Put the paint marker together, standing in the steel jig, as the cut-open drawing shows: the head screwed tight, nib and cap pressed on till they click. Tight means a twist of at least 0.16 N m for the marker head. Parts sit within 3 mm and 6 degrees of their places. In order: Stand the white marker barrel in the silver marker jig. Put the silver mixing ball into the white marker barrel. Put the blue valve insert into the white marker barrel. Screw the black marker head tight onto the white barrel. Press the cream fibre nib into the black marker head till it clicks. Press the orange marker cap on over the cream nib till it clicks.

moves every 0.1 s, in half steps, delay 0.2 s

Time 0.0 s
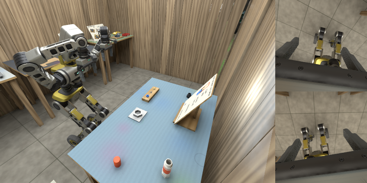C535 R419599430500600500465500406110e355562401 L432599514500600500465500406110e419566582

hold
R500496500 L500496500
R500486500e500486500 L500486500e500486500
R500472500e500470500 L500472500e500470500
R500460500e500460500 L500460500e500460500
R500452500e501458502 L500450500e499458498
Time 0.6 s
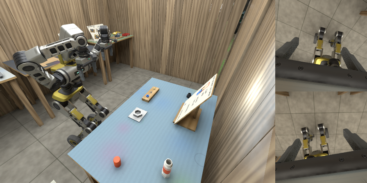C535 R419597430500600500465500406110e355561401 L432597514500600500465500406110e419565581

R500450500e501458502 L500450500e499458498
R500456500e500458500 L500458500e500458500
R500458500e500458500 L500458500e500458500
R500460500e500458500 L500458500e500458500
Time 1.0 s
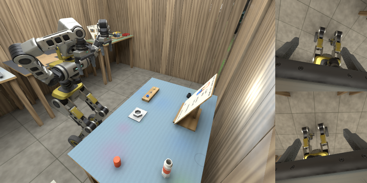C535 R419586430500600500465500406110e355552401 L432587514500600500465500407110e419556581

R500460500e500458500 L500460500e500458500
R500460500e500458500 L500460500e500458500
R500458500e500458500 L500458500e500458500
R500458500e500458500 L500458500e500458500
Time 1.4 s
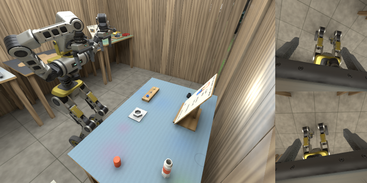C535 R419577430500600500465500406110e355542401 L432578514500600500465500407110e419546581

R500460500e500458500 L500460500e500458500
R500464500e499460498 L500464500e501460502
R500472500e498464496 L500472500e502464504
R500486500e498478496 L500486500e501478502
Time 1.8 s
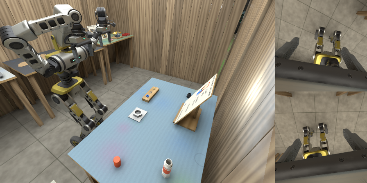C535 R419568430500600500465500406110e355533402 L432569514500600500465500407110e418537581

hold
hold
hold
hold
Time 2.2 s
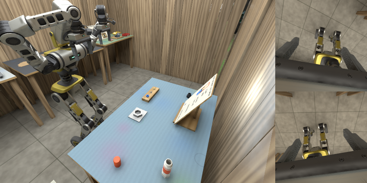C535 R419566430500600500465500406110e355528401 L432566514500600500465500406110e419532582

hold
B504500500
B514500499
B527500499
B539500498
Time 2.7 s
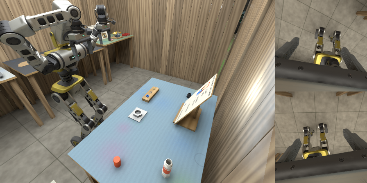C535 R419565430500600500465500406110e355528401 L433566513500600500465500407110e419532581

B549500498
B556500498
B561500497
B563500497
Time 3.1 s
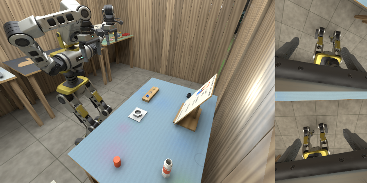C535 R436566423500600500464500407110e369528395 L450566506500600500464500407110e434532576

B563500497
B559500497
B553499498
B545499498
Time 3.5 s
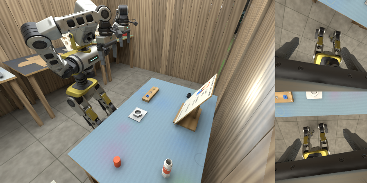C535 R461566412500600500463500407110e394528385 L476566496500600500463500407110e460532565

B535500498
B523501499
B510500500
B508500494
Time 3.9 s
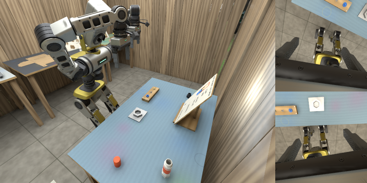C535 R478566405500600500463500407110e412528378 L493566488500600500463500407110e480532557

B520499481
B536499467
R508504493 L510504494 B548498458
B553498454
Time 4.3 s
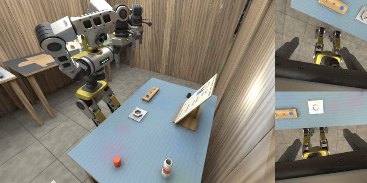C535 R480565400500600500459500409110e415528375 L498566483501600499459500409110e487532553

B549498457
B538499466
B522500480
hold
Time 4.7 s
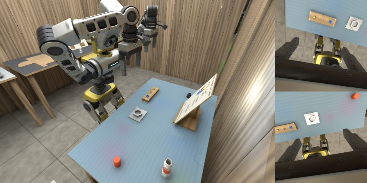C535 R490566381500600500448500415110e421528366 L519566461500600500448500415110e515532533

R497498505
hold
L500500500
hold
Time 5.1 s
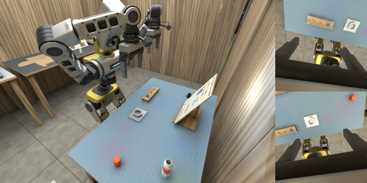C535 R490565379500600500446500416110e422528364 L521566458500600500446500416110e523532527

hold
hold
hold
R507514487499502498460 L500520500500492500460
R516528469498502497460 L501542502500484500460
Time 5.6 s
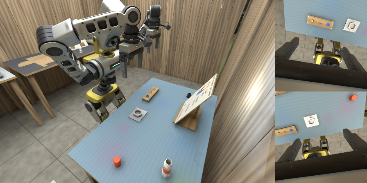C535 R491566379500600500446500416110e422528364 L521566458500600500446500416110e522532527

R524544450496504495460 L503564500500476500460
R530554438495506494482e510536461 L503582500500470500464e523526510
R533562430494506492500e513540462 L503592500500466500500
R537564427494506492500e512534470 L504594499500466500500
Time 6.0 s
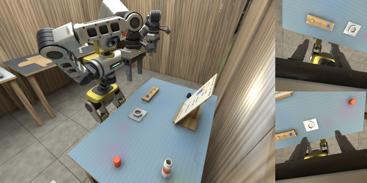C535 R494571373502600498444500417068e423531361 L522574458500600500455500411062e524534529

R537564427494506492500e513528477 L503594500500464500500
R535564426494506492500e513536472 L501594502500464500500e527530499
R535566426494506492500e516546469 L504596502500464500500e535538495
R537566427493506491500 L504596502498464501500e528532493
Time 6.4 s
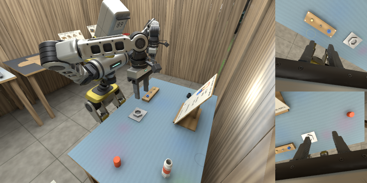C535 R502585357507600494440499420056e426539354 L522595458500600500480500402035e528539530

R535564428493506491500 L501594502500464500500e521520488
R535562429494506492500 L501594502500466500500
R535564426494508492500e527548479 L503596500500466500500e533540481
R538566426494508492500e527550479 L504594502499464498500e540560483
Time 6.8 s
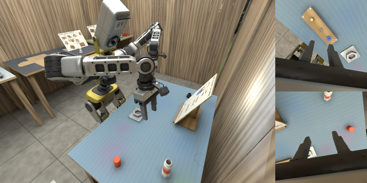C535 R509599341513599489437499422056e430547348 L523616458500600500507500400035e534546528

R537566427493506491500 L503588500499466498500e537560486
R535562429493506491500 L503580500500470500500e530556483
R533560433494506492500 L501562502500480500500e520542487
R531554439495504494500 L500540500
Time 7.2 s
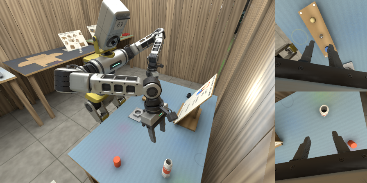C535 R518614325517597484433500426056e436557344 L523636458500600500533500406035e542556523

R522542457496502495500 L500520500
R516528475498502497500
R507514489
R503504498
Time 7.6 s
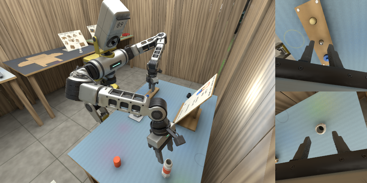C535 R524626313521596480431500428056e443565344 L524646458500600500541500409035e545563521

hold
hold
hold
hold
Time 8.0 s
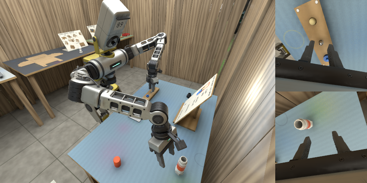C535 R525628311521596480430500429056e444566344 L524646459500600500541500409035e545563521

R520496509493500495500
R545490521488500489500
R567486529485500484500
R575486530481500482500
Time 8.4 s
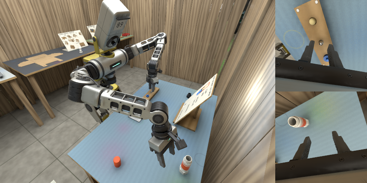C535 R526627312523595478430500429056e445566344 L524646458500600500541500409035e545563521

R559500522484500487500
R533512509494500492500
R513512500
R504504499499500498500
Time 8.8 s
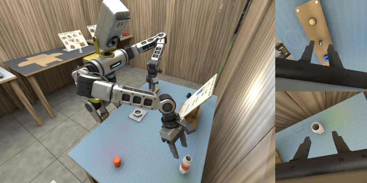C535 R540625318533588467430499429056e452565348 L524646459500600500541500409035e545563521

hold
hold
R505516493
R513532487
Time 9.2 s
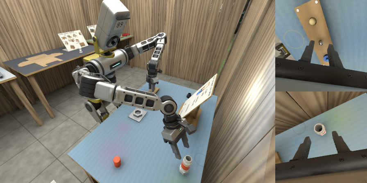C535 R542627318534588466430500429056e453566348 L524646459500600500541500409035e545563521

R520544484
R522544483
R522546483
R520546484
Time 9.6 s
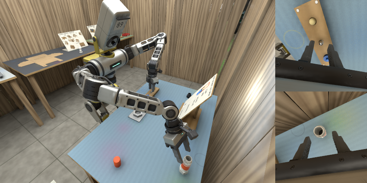C535 R544633316534588466430500429056e456570349 L524646459500600500541500409035e545563521

R517540486
R514530489
R507516492
R503506498
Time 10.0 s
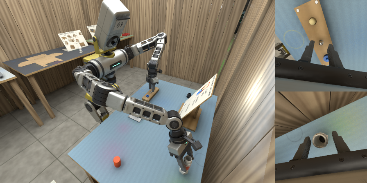C535 R549643313534588466430500429056e463578352 L524646459500600500541500409035e545563521

hold
R500500500500500500460
R500498500500500500460
R500498500500500500460
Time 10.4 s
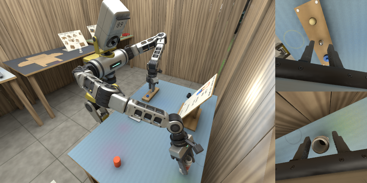C535 R550645312534588466430500429056e464581353 L524646459500600500541500409035e545563521

R500500500500500500490
R500496500500500500490
R498478501500500500490
R495460507500498500500
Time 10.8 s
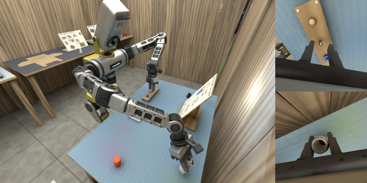C535 R550645312534588466430500428033e464581353 L524646459500600500541500409035e545563521

R486458527500488500500
R474466551500476500500e448446473
R464480570500470500500
R458492582503466500500
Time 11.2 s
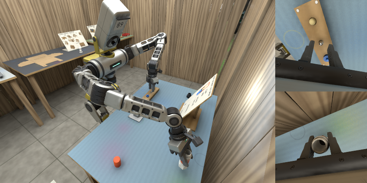C535 R548637316536587468435499424033e461575351 L524646459500600500541500409035e545563521

R455498587503464500500
R455498587501462502500
R455498587500462500500
R455498587500464500500
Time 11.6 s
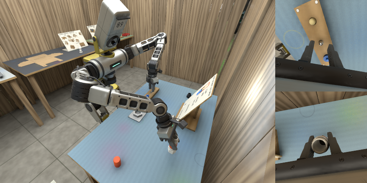C535 R538635333543588479456500410033e447567345 L524646458500600500541500409035e545562521

R455498587501464502500e461486493
R455498587501462502500
R455498587501462502500
R455498587500464500500
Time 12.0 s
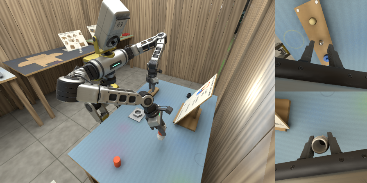C535 R528634352547588491482500402033e436564342 L524646459500600500541500409035e545563521

R455498587500464500500
R455498587500462500500e482494499
R452498587501462502500
R452498587501464502500
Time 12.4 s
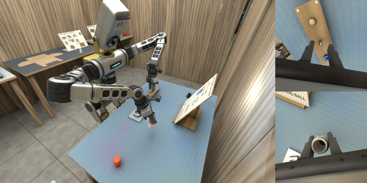C535 R518634371548587504510499400033e429563340 L524646459500600500541500409035e545563521

R453498586500464500500
R453498586500464500500
R455498582501466502500e505492503
R459502571501470502500e512492506
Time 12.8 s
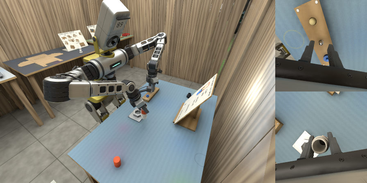C535 R507633390545588517537499407033e427562340 L524646459500600500541500409035e545563521

R472512551500480500500e514498502
R482518529500490500500e514502502
R493514513
R498506504
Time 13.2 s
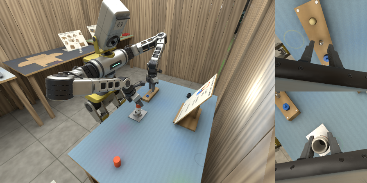C535 R499635403541588525553499415033e429561341 L524646459500600500541500409035e545562521

hold
hold
R500504500
R500510500
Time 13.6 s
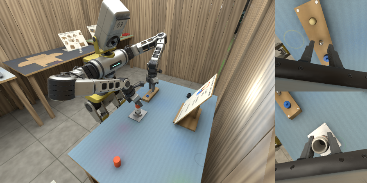C535 R499636404540588526554500416033e430561341 L524646459500600500541500409035e545563521

R499518498
R499524498
R500524500
R500522500
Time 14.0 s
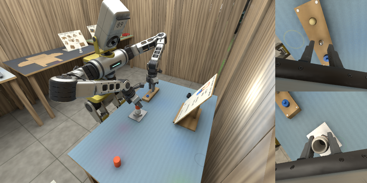C535 R499639404540588526554500416033e431563341 L524646459500600500541500409035e545563521

R500514500
hold
hold
R500500500500500500517
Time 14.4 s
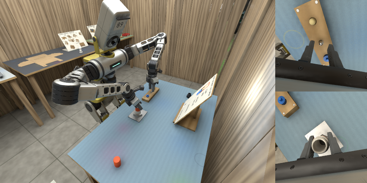C535 R499643404541588526554500416033e432565340 L524646459500600500541500409035e545563521

hold
hold
hold
R500496500 L500502500
R496478498 L499512498
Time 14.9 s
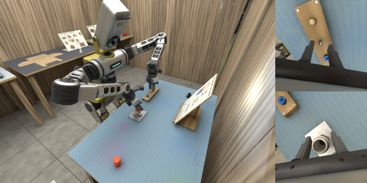C535 R499643404541588526554500416050e432565340 L524646459500600500541500409035e545563521

R492454493 L497520500500498500500e507520497
R485428484 L497522500e509528498
R479416473501502502505 L499518498500500500465e507524497
R476436457502514506500 L499510498
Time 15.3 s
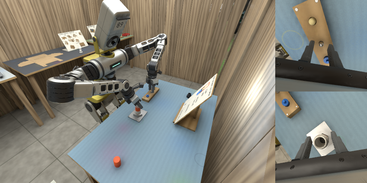C535 R498636403541588525554500416050e429563341 L523649458500600500542500409035e546564520

R478468443502524512500
R478496431500532516500 L500502500
R477512423500534516500
R476518419500534516500
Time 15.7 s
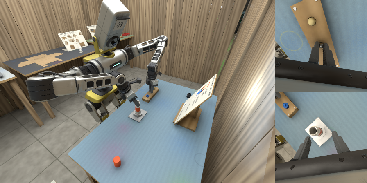C535 R493624393539590521543503410055e415561340 L523651458500600500541500409011e547568520

R475522418500536516500
R475522418501536517500e468538495
R476522419501534517500e473536496 L500498500
R476522419500534516500 L500480500
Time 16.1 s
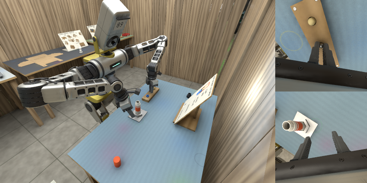C535 R488628375532594512517507402055e405566339 L523651458500600500541500409011e547568520

R476522419500536516500 L499458496
R474522419500536516500 L488442476
R474522419500534516500 L478438453500500500500
R474522419500534516500 L465450431
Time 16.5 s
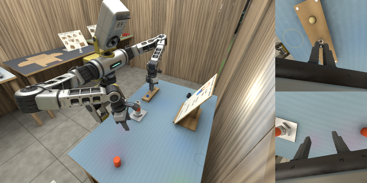C535 R483633357523597506489508401055e400573339 L523645457500600500542500409011e546566521

R475520420501534517500 L455466415e496464398
R475520420501536517500 L453474409e488470392
R476520422500534516500 L455474408e483478398
R477520426498532514500 L455474408e478486402
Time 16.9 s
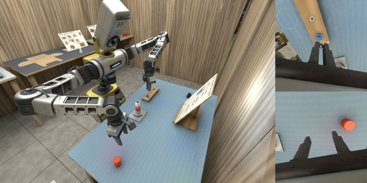C535 R477638339511599502463506407055e398575339 L515635442500600501542500409011e546558505

R479520432498530514500e515510496 L455474408e472488407
R483524450500520510500e511518494 L455476408e466490412
R491526469 L454476411
R496516485498502501500 L458478418
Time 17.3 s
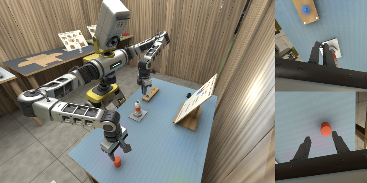C535 R472642324501600500442501418055e401576338 L505629421500600501542500409011e541554483

L465484431
L477500452
L485512471
L494512487
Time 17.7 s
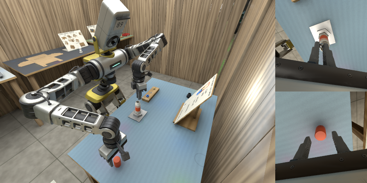C535 R471645321500600500441500419055e402578338 L497625405500600500542500409011e533554467

hold
hold
hold
L501500502500500500513
hold
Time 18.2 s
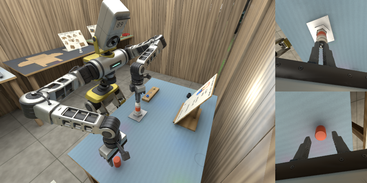C535 R471645321500600500441500419055e402577338 L496627402500600500542500409011e531555463

L500500500
hold
L500494503500502500508
L503486507500506500500
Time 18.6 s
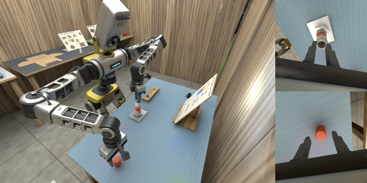C535 R471645321500600500441500419055e402577338 L496627402500600500542500409024e531555463

L509486518500514500500
L516498533500524500500
L519508543500530500500
L522512547500534500500
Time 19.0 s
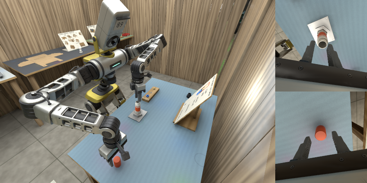C535 R471645321500600500441500419055e402577338 L496625404500600500537500407032e532554465

L522512547500536500500e525502544
L523512548500536500500
L522510549500536500500
L520512548500536500500
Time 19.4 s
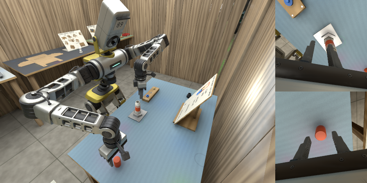C535 R471645321500600500441500419055e402578338 L501627414500600499512499401032e538556474

L522512547502536499500
L522512547503534500500
L522512547501534502500
L522514547500536500500
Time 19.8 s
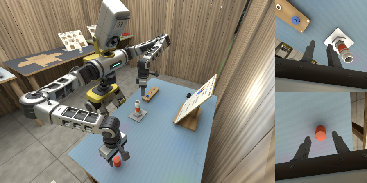C535 R471645321500600500441500419055e402578338 L506630424500600499485499401032e543558484

L521516545500536500500
L518520542502536499500
L519530543502528499500
L522546547500516500500e509522547
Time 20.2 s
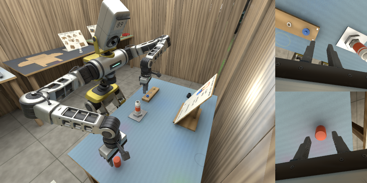C535 R471645321500600500441500419055e402578338 L510633435500600499459499409032e547562495

L520550541
L511540527500502500500
L506526513
hold
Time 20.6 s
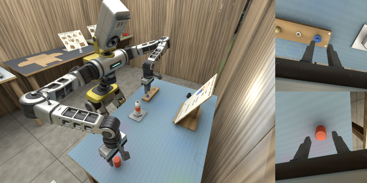C535 R471645321500600500441500419055e402578338 L514642444500600499446499416032e549567505

L501502502
hold
hold
L500512500
L500522500
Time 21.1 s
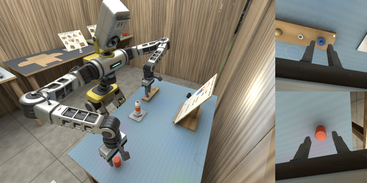C535 R471645321500600500441500419055e402578338 L515645446500600500446500416032e549569506

L500522500
L500518500
L500510500502500499500
hold
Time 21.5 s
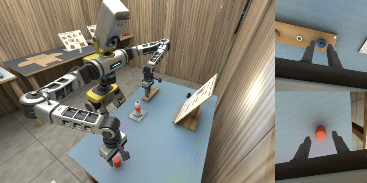C535 R471645321500600500441500419055e402578338 L515648446500600500446500416032e550571505

L500500500500500500500
L500500500500500500468
hold
hold
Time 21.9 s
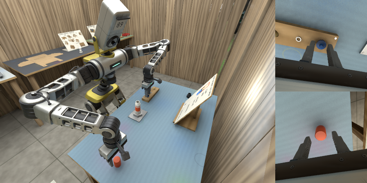C535 R471645321500600500441500419055e402578338 L515650446500600500446500416032e550571505

hold
L500496500
L500480500
L499458498
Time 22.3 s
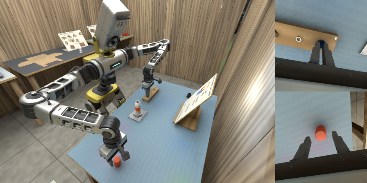C535 R471645321500600500441500419055e402578338 L515650446500600500446500416008e550571504

L493434485
L485422468e488454479
L476430445e484454448
L467446424e483468421
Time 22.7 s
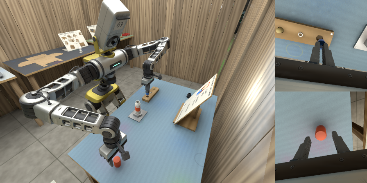C535 R471645321500600500441500419055e402578338 L514639444500600500446500416008e549567505

L461458413e478474408
L459462410e472478410
L459464410e466482412
L459464410e462488418
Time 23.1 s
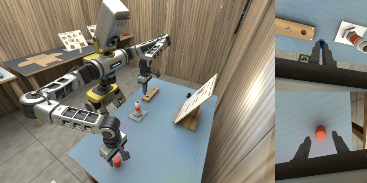C535 R471645321500600500441500419055e402577338 L507627427500600501446501416008e545559490

L463466415e459488426
L464472423
L475492443
L485510466
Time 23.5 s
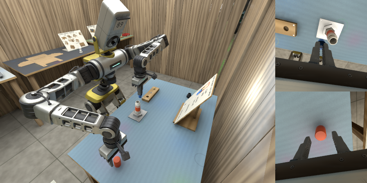C535 R471645321500600500441500419055e402578338 L499619408500600501446501416008e537556471

L496512485
hold
hold
hold
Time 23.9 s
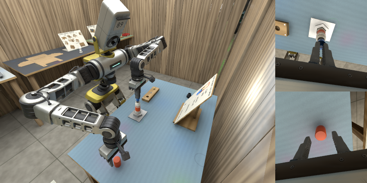C535 R471645321500600500441500419055e402578338 L496620401500600501446501416008e532557463

L498506501
L498510501
L498516501
L498520501
L500522500
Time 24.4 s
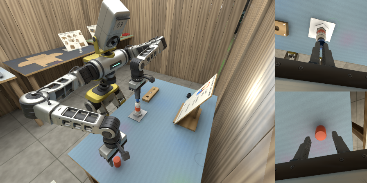C535 R471645321500600500441500419055e402578338 L496621402500600500446500416008e532557463

L500522500
L500520500
L500518500
hold
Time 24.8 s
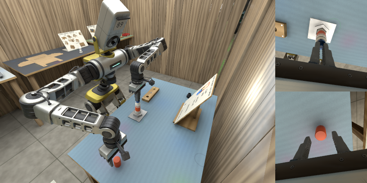C535 R471645321500600500441500419055e402578338 L495626402500600500446501416008e533559462

hold
L500502500500500500516
hold
hold
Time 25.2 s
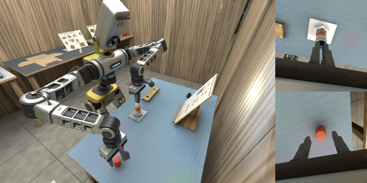C535 R471645321500600500441500419055e402578338 L495628402500600500446501416008e533560462

L500500500
L501498502498500501533
L507484505498498501500
L517472512500494500500
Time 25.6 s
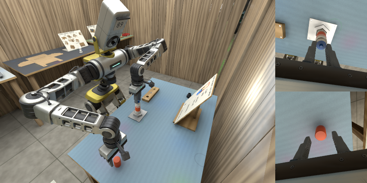C535 R471645321500600500441500419055e402578338 L495628402500600501446501416024e533560462

L543486532500484500500
L568508550500476500500e537494565
L581520560500472500500
L583520562500472500500
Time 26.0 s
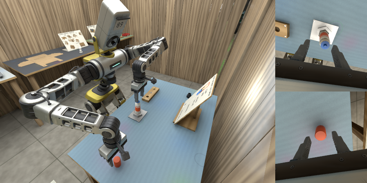C535 R471645321500600500441500419055e402578338 L500625405500600500451500413057e536559467

L583520562500470500500
L586520562502470499500
L586522562503470500500e521512578
L584522561500472500500e516512577
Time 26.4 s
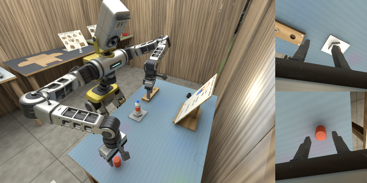C535 R471645321500600500441500419055e402578338 L518629419500600499471499404057e544560485

L584520561500472500500e511514578
L585520558502470499500
L590520551502470499500
L593520546500470500500
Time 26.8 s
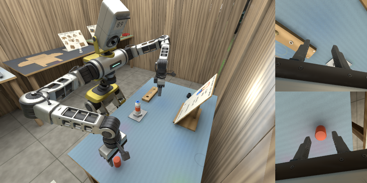C535 R471645321500600500441500419055e402577338 L536634432499600499493499400057e548563502

L598518539500474500500
L600516533502478499500
L602516526502478499500
L603516520499480498500e504512492
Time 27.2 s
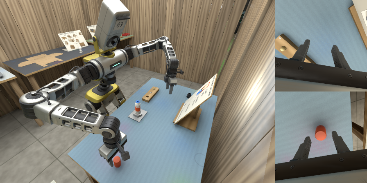C535 R471645321500600500441500419055e402578338 L557638443499600500515500401057e549568513

L604514514499480498500
L603512510500480497500
L599514508500482500500
L590514507500484500500
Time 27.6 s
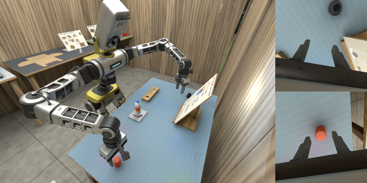C535 R471645321500600500441500419055e402578338 L579641448500600500530500405057e549572512

L563518506500490497500
L534522504500496497500
L514516502
hold
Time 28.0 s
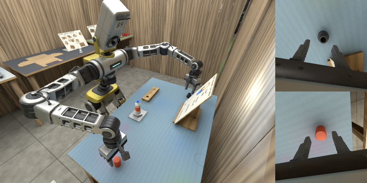C535 R471645321500600500441500419055e402578338 L598645450499600500541500409057e551577503

hold
hold
L499512498
L499526498
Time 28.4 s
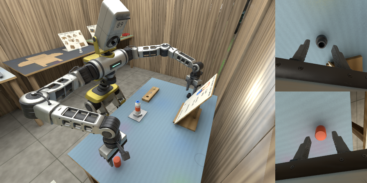C535 R471645321500600500441500419055e402578338 L599647450500600500541500409057e551579502

L499538498500498500500
L500540497
L499534496
L498524497
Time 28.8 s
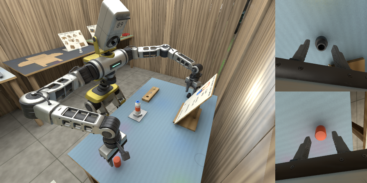C535 R471645321500600500441500419055e402578338 L599652450500600500542500409057e551581502

L499512498
hold
hold
L500500500500500500460
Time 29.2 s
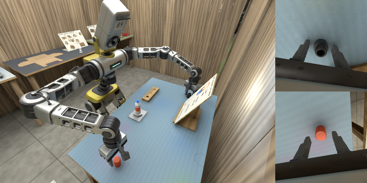C535 R471645321500600500441500419055e402578338 L599657450500600500542500409057e551584501

L500500500500500500460
L500500500500500500460
L500500500500500500490
L500496500500500500490
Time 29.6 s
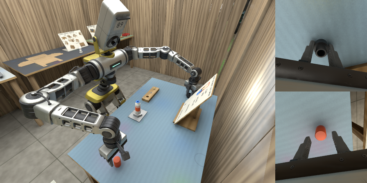C535 R471645321500600500441500419055e402578338 L599657450500600500542500409034e551584501

L500478500500500500490
L497456500
L483434498500496500500
L465426497500492500500e495452529
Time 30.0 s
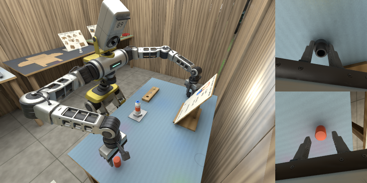C535 R471645321500600500441500419055e402578338 L599654450500600500542500409034e551583501

L445438495500480500500e493452533
L427460495501468502500e492460535
L414478492500464503500
L406484491498464501500
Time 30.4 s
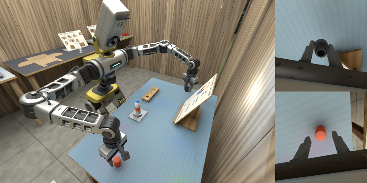C535 R471645321500600500441500419055e402578338 L590641449501600500552499415034e550574507

L403488488500462500500
L403486485501462502500
L407486480500462503500
L410486474498462501500
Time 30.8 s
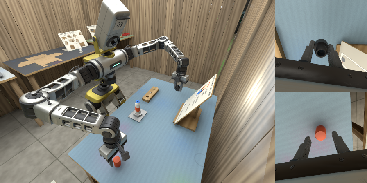C535 R471645321500600500441500419055e402577338 L570637446501600500574499432034e548568514

L422486473500464500500e494472477
L435488473501464502500
L442488472501462502500
L443488471500462500500
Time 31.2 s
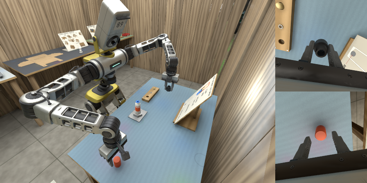C535 R471645321500600500441500419055e402577338 L551634441501600500589499455034e547563512

L447486468500462500500
L447488466498462501500
L447488463498464501500
L446486461500464500500e485474453
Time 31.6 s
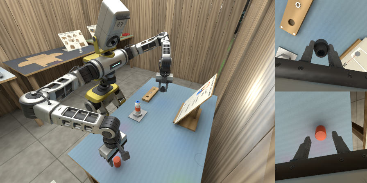C535 R471645321500600500441500419055e402577338 L539631434500600501598500482034e546558504

L446486461500462500500e481472451
L447486463500462500500
L449486462500464500500
L449486462500464500500
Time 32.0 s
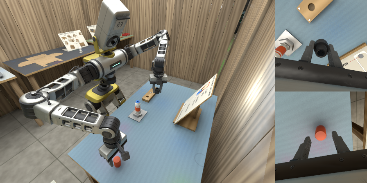C535 R471645321500600500441500419055e402577338 L528628426500600500599500510034e543553494

L449486462500462500500
L449486462498462501500
L448488460498464501500
L446488461500464500500
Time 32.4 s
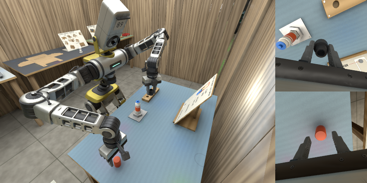C535 R471645321500600500441500419055e402577338 L516625417500600501593499538034e538549484

L447486463500464500500
L449486462500464500500e458478457
L451488465500464500500
L457494468500468500500
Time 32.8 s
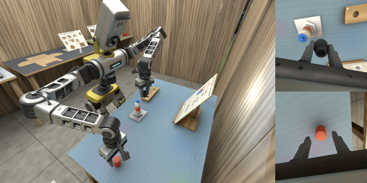C535 R471645321500600500441500419055e402577338 L505622409500600501579500561034e532545473

L466506476498480501500
L478514485498492501500
L489512493500496500500
hold
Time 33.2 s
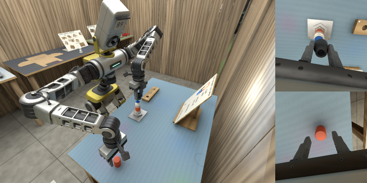C535 R471645321500600500441500419055e402577338 L496622402500600500566500575034e524543465

hold
hold
L500504500
L500510500
L500518500
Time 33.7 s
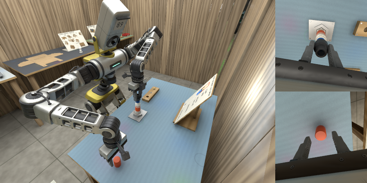C535 R471645321500600500441500419055e402577338 L496623402500600500565500576034e523543464

L500524500
L500526500
L500524500
L500514500
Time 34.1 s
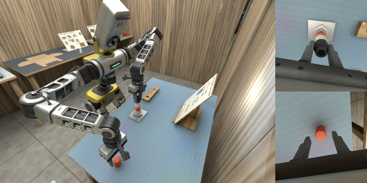C535 R471645321500600500441500419055e402577338 L496628402500600501565500576034e523545463

hold
hold
L500500500500544500500
L500500500500588500500
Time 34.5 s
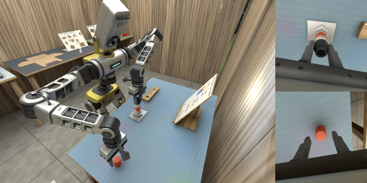C535 R471645321500600500441500419055e402577338 L496630402500600501565500576034e523546461

L500500500500602500500
L500500500500602500500
L500500500500602500500
L500500500500602500500e515522503
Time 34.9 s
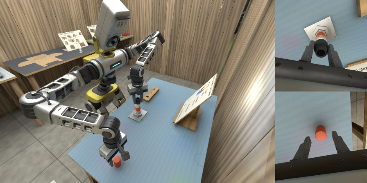C535 R471645321500600500441500419055e402577338 L496630402501600500597499525034e527550462

L500500500500604500500
L500500500500604500500
L500500500500602500500
L500500500500602500500
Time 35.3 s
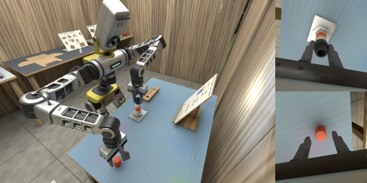C535 R471645321500600500441500419055e402578338 L496630402501600500587499450034e530556462

L500500500500604500500e510518500
L500500500500604500500
L500500500500604500500
L500500500501602502500
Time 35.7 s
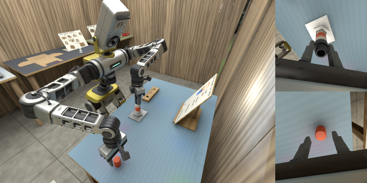C535 R471645321500600500441500419055e402577338 L496630402501600500527499404034e533561462

L500500500501602502500
L500500500500604500500e504514499
L500500500500604500500
L500500500500604500500
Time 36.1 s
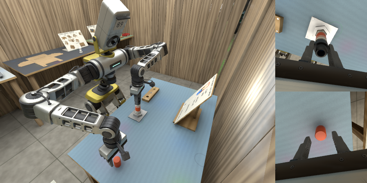C535 R471645321500600500441500419055e402577338 L496630402500600500452500412034e535566462

L500500500500604500500
L500502500500602500500
L500502500500602500500
L500500500500596500500
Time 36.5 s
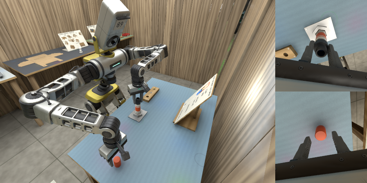C535 R471645321500600500441500419055e402577338 L496630402500600499404500471034e536569462

L500500500500562500500
L500500500500526500511
hold
hold
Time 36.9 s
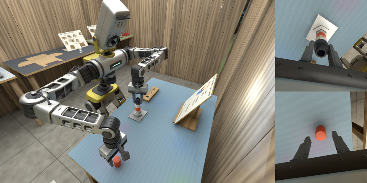C535 R471645321500600500441500419055e402577338 L496630402499600500404500527034e537573462

hold
L500500500500492500500
L500500500500454500500e496484501
L500500500500412500500
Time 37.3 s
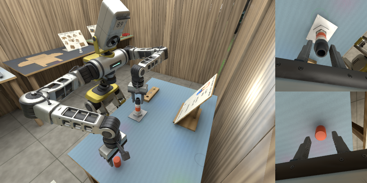C535 R471645321500600500441500419055e402577338 L496630402499600500404500527045e537573462

L497500500500392500500
L498500501500390500500
L500500500500390500500
L502500499500388500500
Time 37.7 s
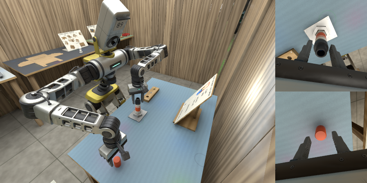C535 R471645321500600500441500419055e402578338 L496631402500600499407500464045e536569462

L500500500500388500500
L500500500500390500500e493476501
L500500500500390500500
L500500500500390500500
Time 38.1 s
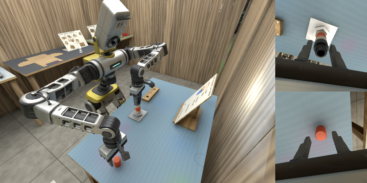C535 R471645321500600500441500419055e402578338 L496630402500600500464500407045e535566462

R500500500 L500500500500390500500
L500498500498388501500e490474503
L500498500498388501500
L500500500500390500500
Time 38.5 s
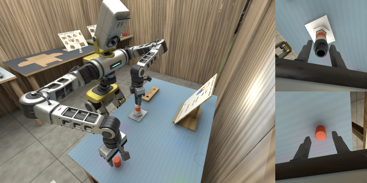C535 R471645321500600500441500419055e402577338 L496630402500600500545500411045e533562462

L500500500502390499500
L500500500500390500500
L500500500500390500500e483470501
L500500500500390500500
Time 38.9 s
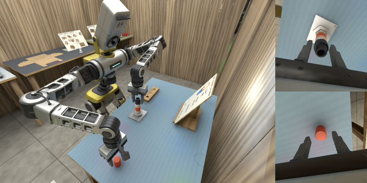C535 R471645321500600500441500419055e402578338 L496630402500600500596500473045e531556462

L500498500499390498500
L500500500500390500500
L500500500500388500500
L500500500500388500500
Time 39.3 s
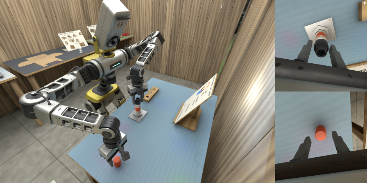C535 R471645321500600500441500419055e402578338 L496630402500600500585500553045e527550462

L500500500500390500500e468466498
L500500500500390500500
L500498500500390500500
L500500500500390500500
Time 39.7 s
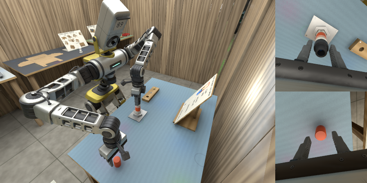C535 R471645321500600500441500419055e402578338 L496630402500600500517500598045e521543461

L500500500500390500500
L500500500500398500500
L500500500500434500500
L500500500500476500481
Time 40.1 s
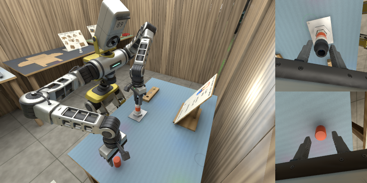C535 R471645321500600500441500419055e402577338 L496630402500600500439500579045e513537461

hold
hold
hold
L500500500500502500500
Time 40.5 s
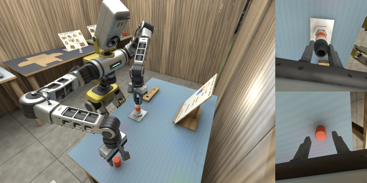C535 R471645321500600500441500419055e402577338 L496630402500600500425500566034e509535460

hold
hold
L500500500500546500500
L500500500500592500500
L500500500500610500500
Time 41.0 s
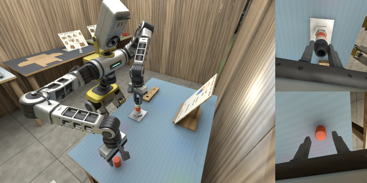C535 R471645321500600500441500419055e402577338 L496630402500600500425500567034e509535460

L500500500500610500500
L500500500500610500500
L500500500500610500500
L500500500500610500500
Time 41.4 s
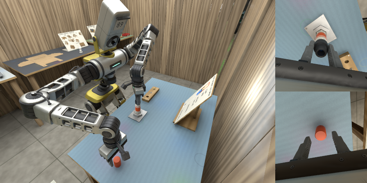C535 R471645321500600500441500419055e402577338 L496630402500600500491500600034e518541461

L500500500500610500500
L500500500500610500500
L500500500500610500500
L500500500500610500500e517524499
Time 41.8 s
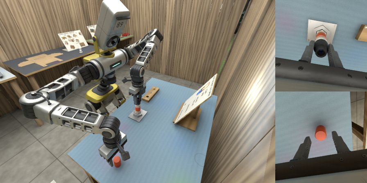C535 R471645321500600500441500419055e402577338 L496630402500600500567500574034e525548462

L500500500500612500500
L500500500500612500500
L500502500500610500500
L500502500500610500500
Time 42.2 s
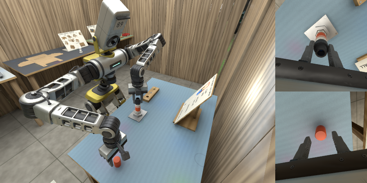C535 R471645321500600500441500419055e402577338 L496630402500600500600500500034e529554462

L500500500500610500500
L500500500500610500500e510518503
L500500500500610500500
L500500500500612500500
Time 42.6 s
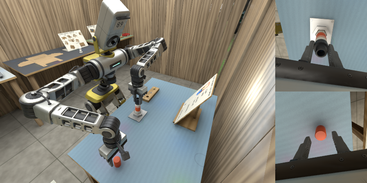C535 R471645321500600500441500419055e402577338 L496631402500600500567500426034e533560462

L500500500500612500500
L500500500500610500500
L500500500500610500500e506516501
L500500500500610500500
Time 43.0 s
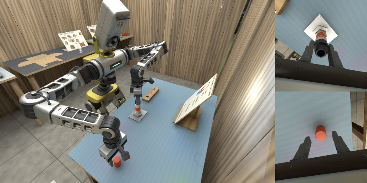C535 R471645321500600500441500419055e402577338 L496631402500600500490500400034e535565462

L500500500501610502500
L500500500501612502500
L500500500500612500500
L498500501500610500500e503508500
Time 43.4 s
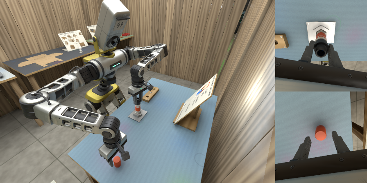C535 R471645321500600500441500419055e402578338 L496631402500600500420500440034e536569462

L500500500500602500500
L500500500500566500500
L500500500501526502510
hold
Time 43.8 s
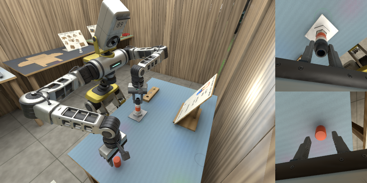C535 R471645321500600500441500419055e402577338 L496631402500600500401500516034e537572461

hold
hold
L500502500500492500500
L500500500499454498500
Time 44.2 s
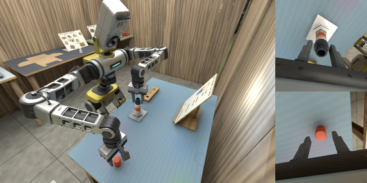C535 R471645321500600500441500419055e402578338 L496631402499600500404499527044e537572461

L500500500499412498500
L500500500500394500500
L500500500500390500500
L500500500500388500500e494480499
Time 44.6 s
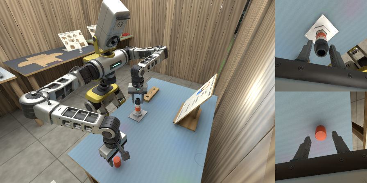C535 R471645321500600500441500419055e402578338 L496631402500600499400500494044e537571462

L500500500500390500500
L500500500500390500500
L500500500500388500500
L500500500498388501500e491476502
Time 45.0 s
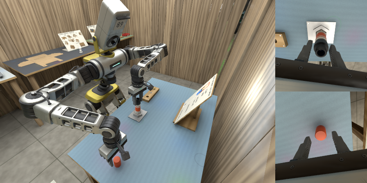C535 R471645321500600500441500419055e402577338 L496631402500600500437500422044e536567462

L500500500500390500500
L500498500500390500500
L500498500500390500500
L500500500500390500500
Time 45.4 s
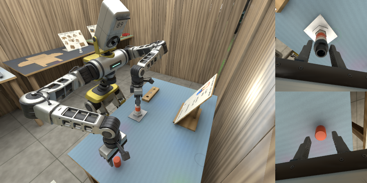C535 R471645321500600500441500419055e402578338 L496631402500600500515500401044e534563462

L500500500500390500500
L500500500499390498500e484470500
L500500500500390500500
L500500500500388500500
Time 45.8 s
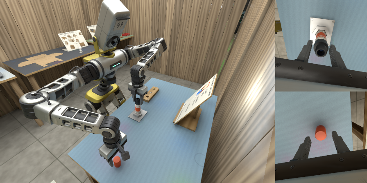C535 R471645321500600500441500419055e402578338 L496631402500600500583500445044e532559462

L500500500500388500500
L500500500500390500500
L500500500500390500500e476466499
L500498500500390500500
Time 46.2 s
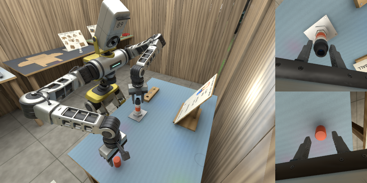C535 R471645321500600500441500419055e402578338 L496631402500600500597500525044e529553462

L500498500500390500500
L498500501500390500500
L500500500500390500500
L500500500500390500500
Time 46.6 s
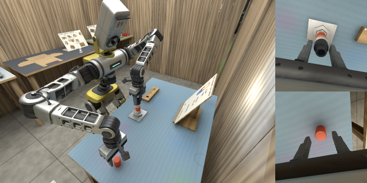C535 R471645321500600500441500419055e402577338 L496631402500600500547500588044e523546461

L500500500500388500500
L500500500502388499500
L500500500502398499500
L500500500500436500500
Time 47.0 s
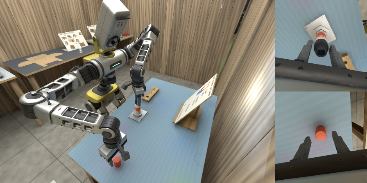C535 R471645321500600500441500419055e402577338 L496631402499600500466500594044e517540461

L500498500498476501482
L500500500
L500500500500502500500
hold
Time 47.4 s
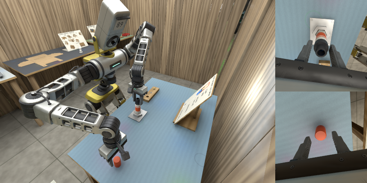C535 R471645321500600500441500419055e402577338 L496631402500600500425500566040e511536460

hold
L500500500500500500492
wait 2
L500500500500548500500
L500500500500594500500
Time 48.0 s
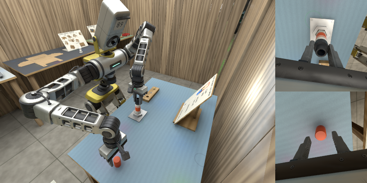C535 R471645321500600500441500419055e402577338 L496631402500600500425500566034e511536460

L500500500500608500500
L500500500500610500500
L500500500500610500500
L500502500500610500500
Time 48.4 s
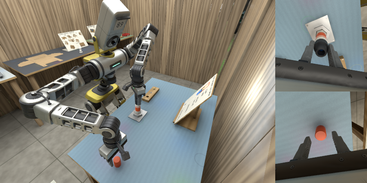C535 R471645321500600500441500419055e402577338 L496631402500600500471500596034e517540461

L500502500500610500500
L500502500500610500500
L500500500500610500500
L500500500500610500500e517524499
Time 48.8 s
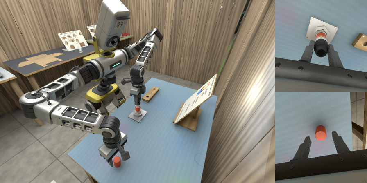C535 R471645321500600500441500419055e402577338 L496631402500600500551500586034e524547461

L500500500500610500500
L500500500500610500500
L500500500500612500500
L500500500500612500500
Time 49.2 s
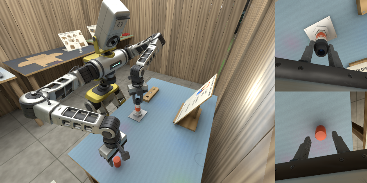C535 R471645321500600500441500419055e402577338 L496631402500600500598500521034e529553462

L500502500500610500500
L500502500500610500500
L500502500500610500500e508518501
L500500500500610500500
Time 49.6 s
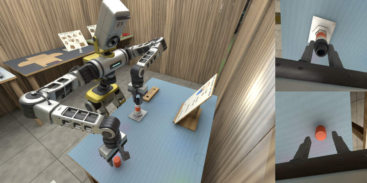C535 R471645321500600500441500419055e402577338 L496631402500600500581500441034e533559462

L500500500500610500500
L500500500500612500500
L500500500500612500500
L500500500500610500500
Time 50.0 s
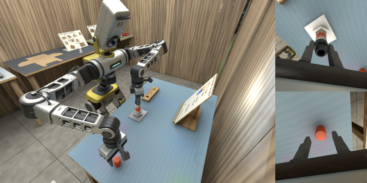C535 R471645321500600500441500419055e402577338 L496631402500600500512500401034e534564462

L500500500500610500500e504516499
L500500500500610500500
L500500500500610500500
L500500500500612500500
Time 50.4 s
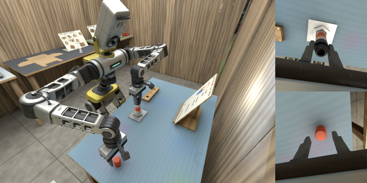C535 R471645321500600500441500419055e402577338 L496631402500600500434500425034e536568462

L500500500500612500500e502510499
L500500500500602500500
L500500500500566500500
L500500500500526500510
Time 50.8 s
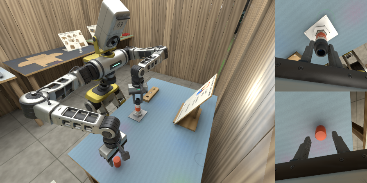C535 R471645321500600500441500419055e402578338 L496631402500600500400500498034e537572462

hold
hold
hold
L500500500500492500500
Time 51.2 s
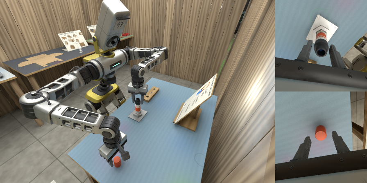C535 R471645321500600500441500419055e402578338 L496631402500600499404500528044e537573462

L500500500500456500500
L500500500500418500500
L499500498500398500500
L499500498500394500500
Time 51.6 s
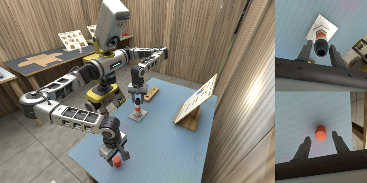C535 R471645321500600500441500419055e402578338 L496631402500600499401500514044e537572462

L500500500500394500500e496480501
L501500502500396500500
L500500500500396500500
L500500500500394500500
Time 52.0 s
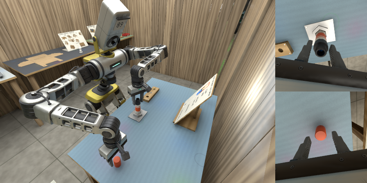C535 R471645321500600500441500419055e402577338 L496631402500600500420500440044e536569461

L500500500498394501500e494480502
L500500500498394501500
L500500500500394500500
L500500500500396500500
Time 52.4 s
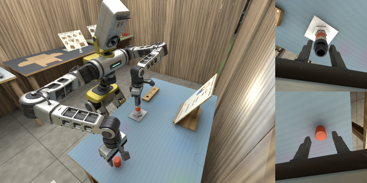C535 R471645321500600500441500419055e402577338 L496631402500600500486500401044e535565462

L500500500500396500500
L500500500500394500500e487472500
L500500500500394500500
L500498500500396500500
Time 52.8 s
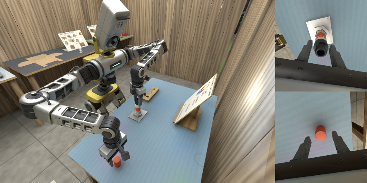C535 R471645321500600500441500419055e402578338 L496631402500600500561500420044e533562462

L500500500500396500500
L500500500500394500500
L500498500500394500500
L500500500500394500500
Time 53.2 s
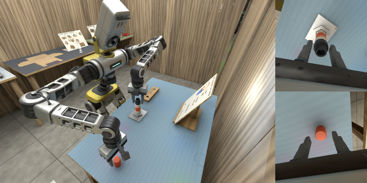C535 R471645321500600500441500419055e402578338 L496631402500600500599500487044e531556462

L500500500500394500500e479468499
L500500500500396500500
L500500500500396500500
L500500500500402500500
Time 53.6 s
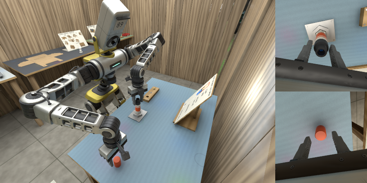C535 R471645321500600500441500419055e402577338 L496631402500600500578500562044e527550461

L500500500502438499500
L500500500500476500482
L500500500500496500500
L500500500500502500500
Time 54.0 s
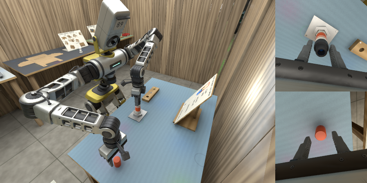C535 R471645321500600500441500419055e402577338 L496631402500600500524500597044e523545461

hold
hold
L501500502500502500492
hold
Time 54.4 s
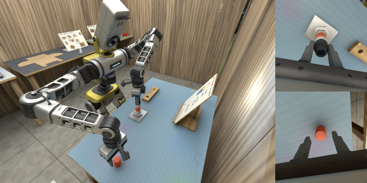C535 R471645321500600500441500419055e402577338 L496631402500600500522500597034e523545461

hold
hold
L500500500502542499500
L500500500502586499500
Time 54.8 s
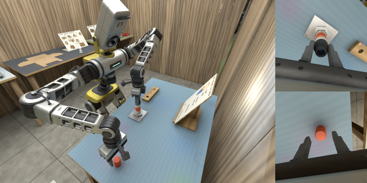C535 R471645321500600500441500419055e402577338 L496631402499600500523500597034e523545461

L500500500500604500500
L501500502500604500500
L501500502500604500500
L500500500500604500500
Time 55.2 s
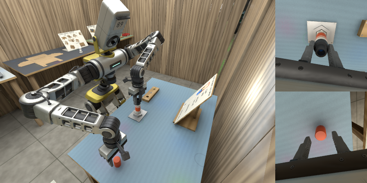C535 R471645321500600500441500419055e402577338 L496631402500600500575500567034e526550461

L500500500500604500500e510520500
L500500500500604500500
L500500500500604500500
L500500500500604500500
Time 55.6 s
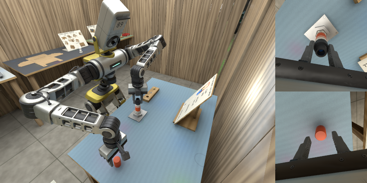C535 R471645321500600500441500419055e402578338 L496631402500600500600500495034e530555462

L500500500500604500500
L500500500500604500500
L500500500500604500500
L500500500500600500500e507516499
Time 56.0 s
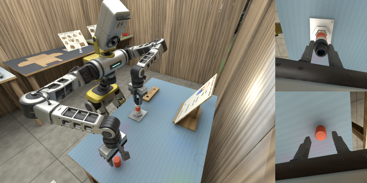C535 R471645321500600500441500419055e402578338 L496631402500600500567500426034e533561462

L500500500500580500500
L500500500500562500500
L500500500500554500500
L500500500498552501500
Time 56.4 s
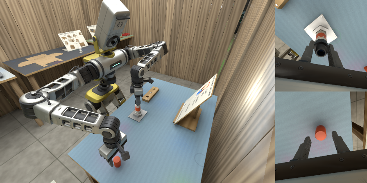C535 R471645321500600500441500419055e402577338 L496631402500600500508500400034e535565461

L500500500498550501500
L500502500500552500500
L500502500500552500500
L497502500500548500500
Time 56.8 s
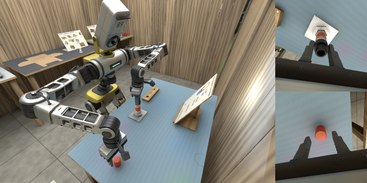C535 R471645321500600500441500419055e402577338 L496631402500600500471500404034e536567462

L497500500500532500500
L500500500500514500491
hold
hold
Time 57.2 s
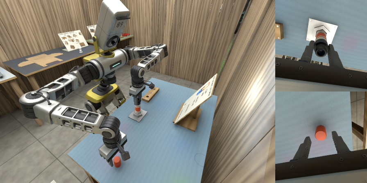C535 R471645321500600500441500419055e402577338 L496631402500600500446500416035e536569461

hold
hold
L500500500500502500516
hold
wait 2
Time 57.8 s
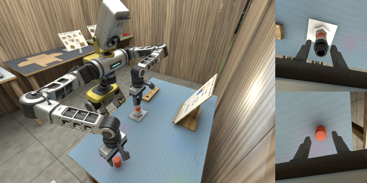C535 R471645321500600500441500419055e402577338 L496631402500600500446500416050e536569462

L500490500
L500470500e495478504
L504446505499500498487
L509428518
L520442541
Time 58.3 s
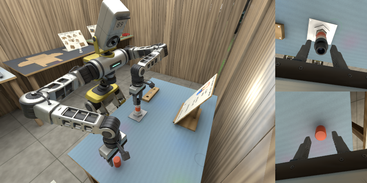C535 R471645321500600500441500419055e402577338 L496628402500600500446500416050e536567462

L535478567
L545512582
L546530586
L543538586
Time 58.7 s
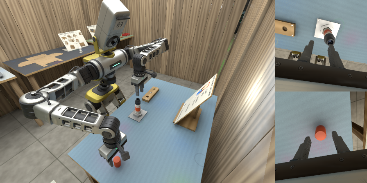C535 R471645321500600500441500419055e402578338 L500618410500600499445500416037e539561471

L545538585e530520592
L545538585e522520595
L545538585e515524596
L545538585
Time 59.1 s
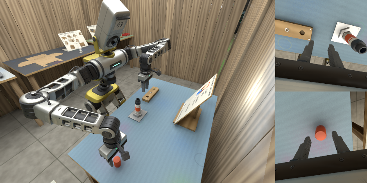C535 R471645321500600500441500419055e402578338 L510625429500600499445499416037e547566491

L545536585
L543536586
L543538586
L543538583
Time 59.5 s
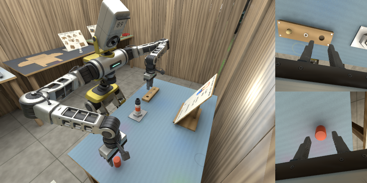C535 R471645321500600500441500419055e402577338 L520633448500600499445499416037e549572514

L540534576
L532532559
L520530538
L511522520
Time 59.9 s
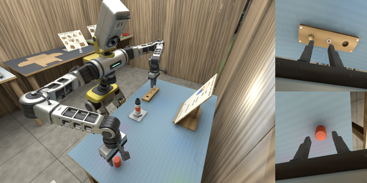C535 R471645321500600500441500419055e402577338 L529641466500600499445499416037e543580537

hold
hold
hold
L500500500
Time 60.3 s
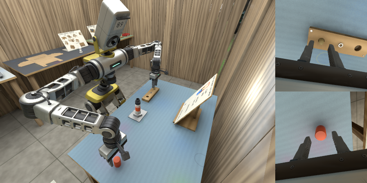C535 R471645321500600500441500419055e402577338 L531646471500600499445499416037e540583543

L500502500
L500514500
L502528499e504498492
L502530499501498502500e505502493
L499524498
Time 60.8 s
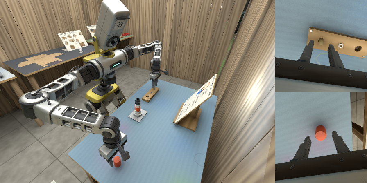C535 R471645321500600500441500419055e402577338 L531647471500600499445500416037e540583543

L497514500
L500504500
hold
L500500500500500500463
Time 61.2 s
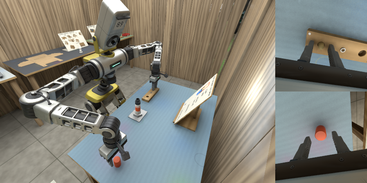C535 R471645321500600500441500419055e402577337 L531652471500600500446500416037e541584541

hold
hold
hold
L500496500
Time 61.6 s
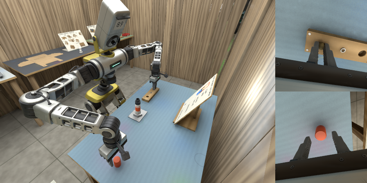C535 R471645321500600500441500419055e402577338 L531652471500600500446500416013e541584541

L500478500
L499456496
L487438474
L474434449
L463444428e533456407
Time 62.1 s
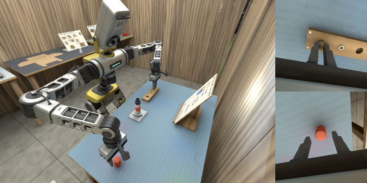C535 R471645321500600500441500419055e402577338 L531647471500600500446500416013e541582542

L454456414
L452462408500500500500
L452464408
L452464408
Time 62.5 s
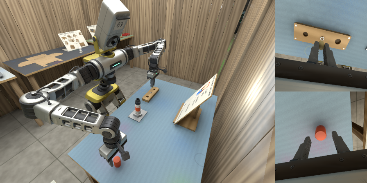C535 R471645321500600500441500419055e402578338 L524635456500600500446500416013e547574524

L452464408
L452464408e481468393
L452464408e472468397
L452464408e465474402
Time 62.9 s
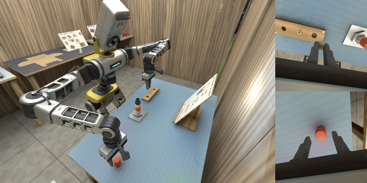C535 R471645321500600500441500419055e402577338 L513627436500600501446501416013e549568498

L452466408
L454466411
L458470418
L469490442
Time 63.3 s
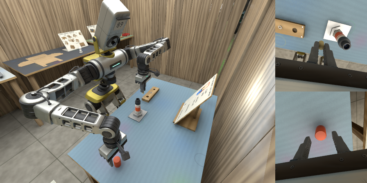C535 R471645321500600500441500419055e402578338 L503619415500600501446501416013e542562476

L483510465
L493514485
hold
L500500500
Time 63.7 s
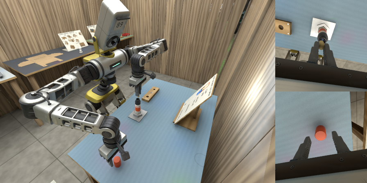C535 R471645321500600500441500419055e402578338 L496616402500600501446500416013e534561463

hold
hold
L500504500
L498510501
L498514501
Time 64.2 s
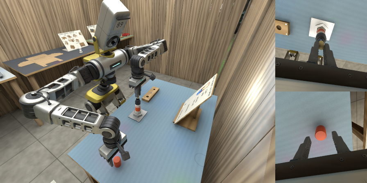C535 R471645321500600500441500419055e402578338 L496617402500600500446500416013e534561463

L500516500
L500516500
L500514500
L500512500
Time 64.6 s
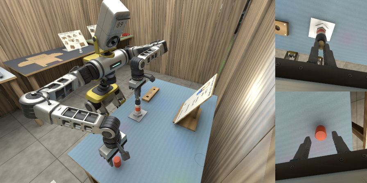C535 R471645321500600500441500419055e402578338 L496620402500600500446500416013e535563463

L498510501
L500510500
L500512500
L500514500
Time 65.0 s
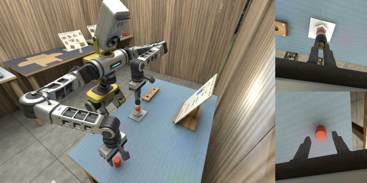C535 R471645321500600500441500419055e402578338 L496622402500600500446500416013e535564462

L501518502
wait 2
L500508500
L500502500
hold
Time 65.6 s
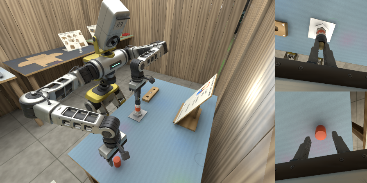C535 R471645321500600500441500419055e402578338 L496622402500600500446500416013e535564462

hold
L500502500500500500516
hold
hold
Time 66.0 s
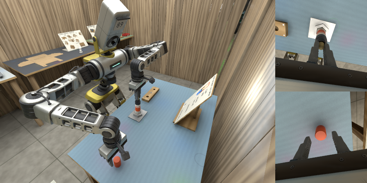C535 R471645321500600500441500419055e402578338 L496622402500600500446500416014e535564462

hold
R500502500 L501496502
R500516500 L504478505
R500530503 L508462514
R500540503 L524468542e521478545
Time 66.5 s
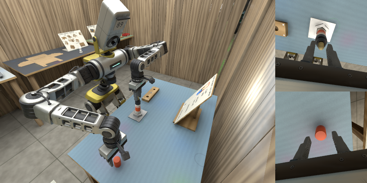C535 R471645321500600500441500419055e402578338 L496622402500600500446500416029e535564462

R500542503 L541484574e538484577
R500536503 L552494591
R500528503499500498460 L553498596
R500516500499500498460 L553500596
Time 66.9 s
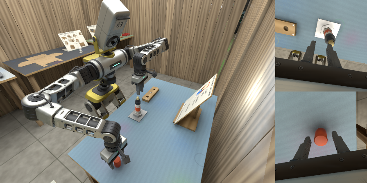C535 R471653322500600500441500419055e403579337 L501616411500600500446500416029e539560472

R500506500500500500460 L553502596
R500500500500500500490 L555502597
R500500500500500500490 L555502597e508516619
R500500500500500500490 L552500597e497516618
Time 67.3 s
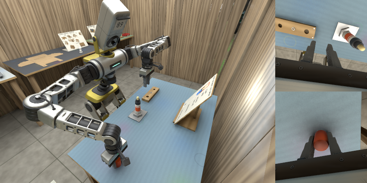C535 R471657322500600499441500419032e404580337 L512616432500600499446499416029e547563495

L552500597e488524617
L552500591e481528610
R500496500 L549502584
R501480502 L537502565
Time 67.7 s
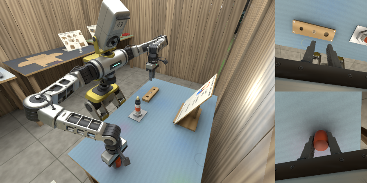C535 R471657322500600500441500419032e404580337 L523616453500600499446500416029e547567521

R503458507 L524500543
R509442531 L512500521
R518438557
R524442578
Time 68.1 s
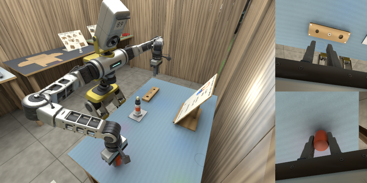C535 R472652323500600499441500419032e403579337 L531616467500600500446500416029e541572538

R528450590
R530454592e530474499
R530454592e534464501
R528454593
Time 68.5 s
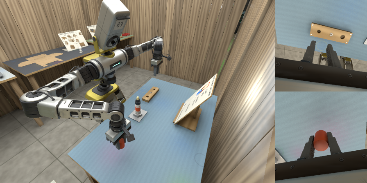C535 R476640338500600499441499419032e404576337 L532616468500600500446500416029e541573539

R529454594
R529454594
R530454592
R530454592e559456517
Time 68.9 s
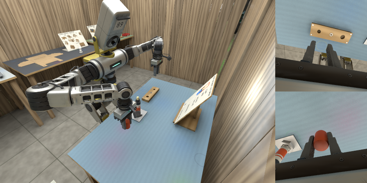C535 R482629359500600499441499419032e413568338 L532616468500600500446500416029e541573539

R530454592e566452524
R529452594e564452528
R528456593e565456533
R529468587e564462536
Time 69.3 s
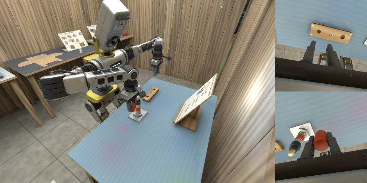C535 R489619379500600499441499419032e427559342 L532616468500600500446500416029e541573539

R525484580e562472535
R518506557e546486525
R511520532
R504518512
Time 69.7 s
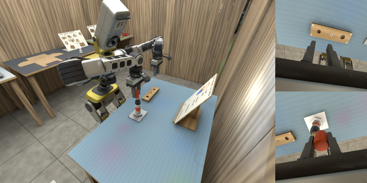C535 R494612398500600499441499419032e441550350 L532616468500600500446500416029e541573539

hold
hold
hold
R502504499
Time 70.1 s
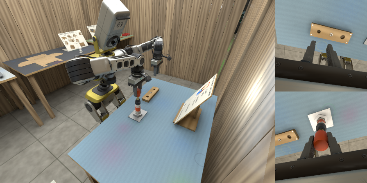C535 R496615402500600500441500419032e445550352 L532616468500600500446500416029e541573539

R502510499
R502520499
R499526498
R499530498
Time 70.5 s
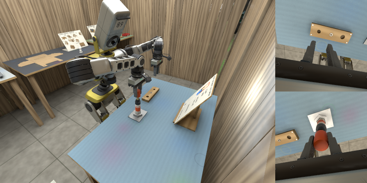C535 R496617402500600500441500419032e446551351 L532616468500600500446500416029e541573539

R500530500
R501528502
R500526500
R500518500
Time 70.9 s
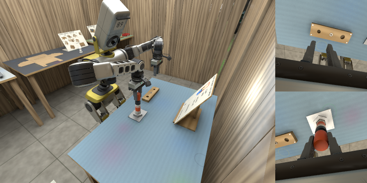C535 R496623402500600500441500419032e447553351 L532616468500600500446500416029e541573539

R500512500
R500510500
R499512498
R499514498
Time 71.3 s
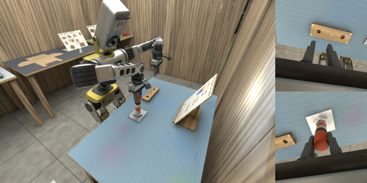C535 R496626402501600499441500419032e448555350 L532616468500600500446500416029e541573539

R499514498 L502500499
R499516498
R499514498
R499508498e500496503
R499502498
hold
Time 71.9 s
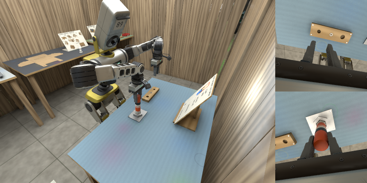C535 R496627402501600500441500419032e448555350 L532616468500600500446500416029e541573539

R500500500
hold
hold
R499502498500500500518
hold
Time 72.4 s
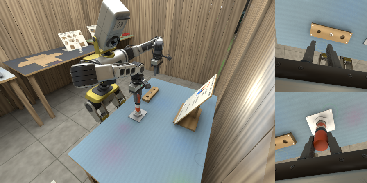C535 R496626402500600500441500419032e448555351 L532616468500600500446500416029e541573539

R500500500
hold
R500488500
R500468500
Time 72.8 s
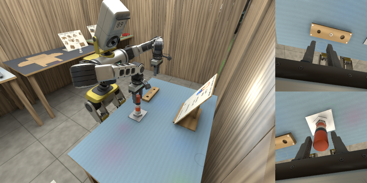C535 R496627402500600500441500419050e448555350 L532616468500600500446500416029e541573539

R496444495
R491422489
R475428469
R454458442e422500473
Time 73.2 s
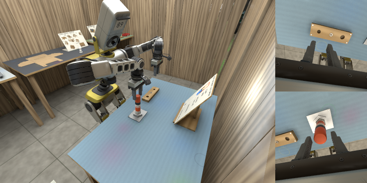C535 R495618401500600500441500419050e446552351 L532616468500600500446500416029e541573539

R439490426e407518464
R434510420e402536463
R435518419e400546467
R435522419e402552476
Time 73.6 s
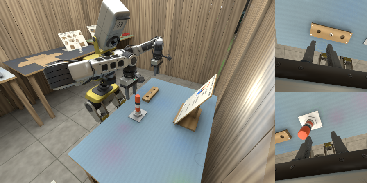C535 R485610389501600500441500419050e430552345 L532616468500600500446500416029e541573539

R435520422e405554486
R439520426e411554494
R450516437
R465510456
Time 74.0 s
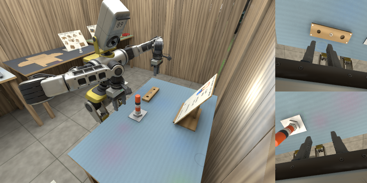C535 R471614371501600500441501419050e408563340 L532616468500600500446500416029e541573539

R480506475
R491502489
hold
hold
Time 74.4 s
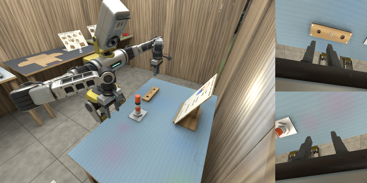C535 R464616363501600500441500419050e397571340 L532616468500600500446500416029e541573539

hold
hold
hold
hold
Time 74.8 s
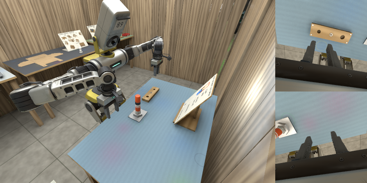C535 R464616363500600500441500419050e396572340 L532616468500600500446500416029e541573539

hold
hold
hold
hold
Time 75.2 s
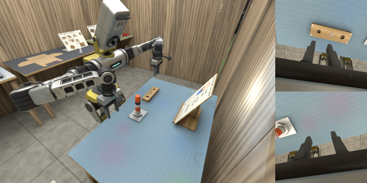C535 R464616363500600500441500419050e396572340 L532616468500600500446500416029e541573539

done
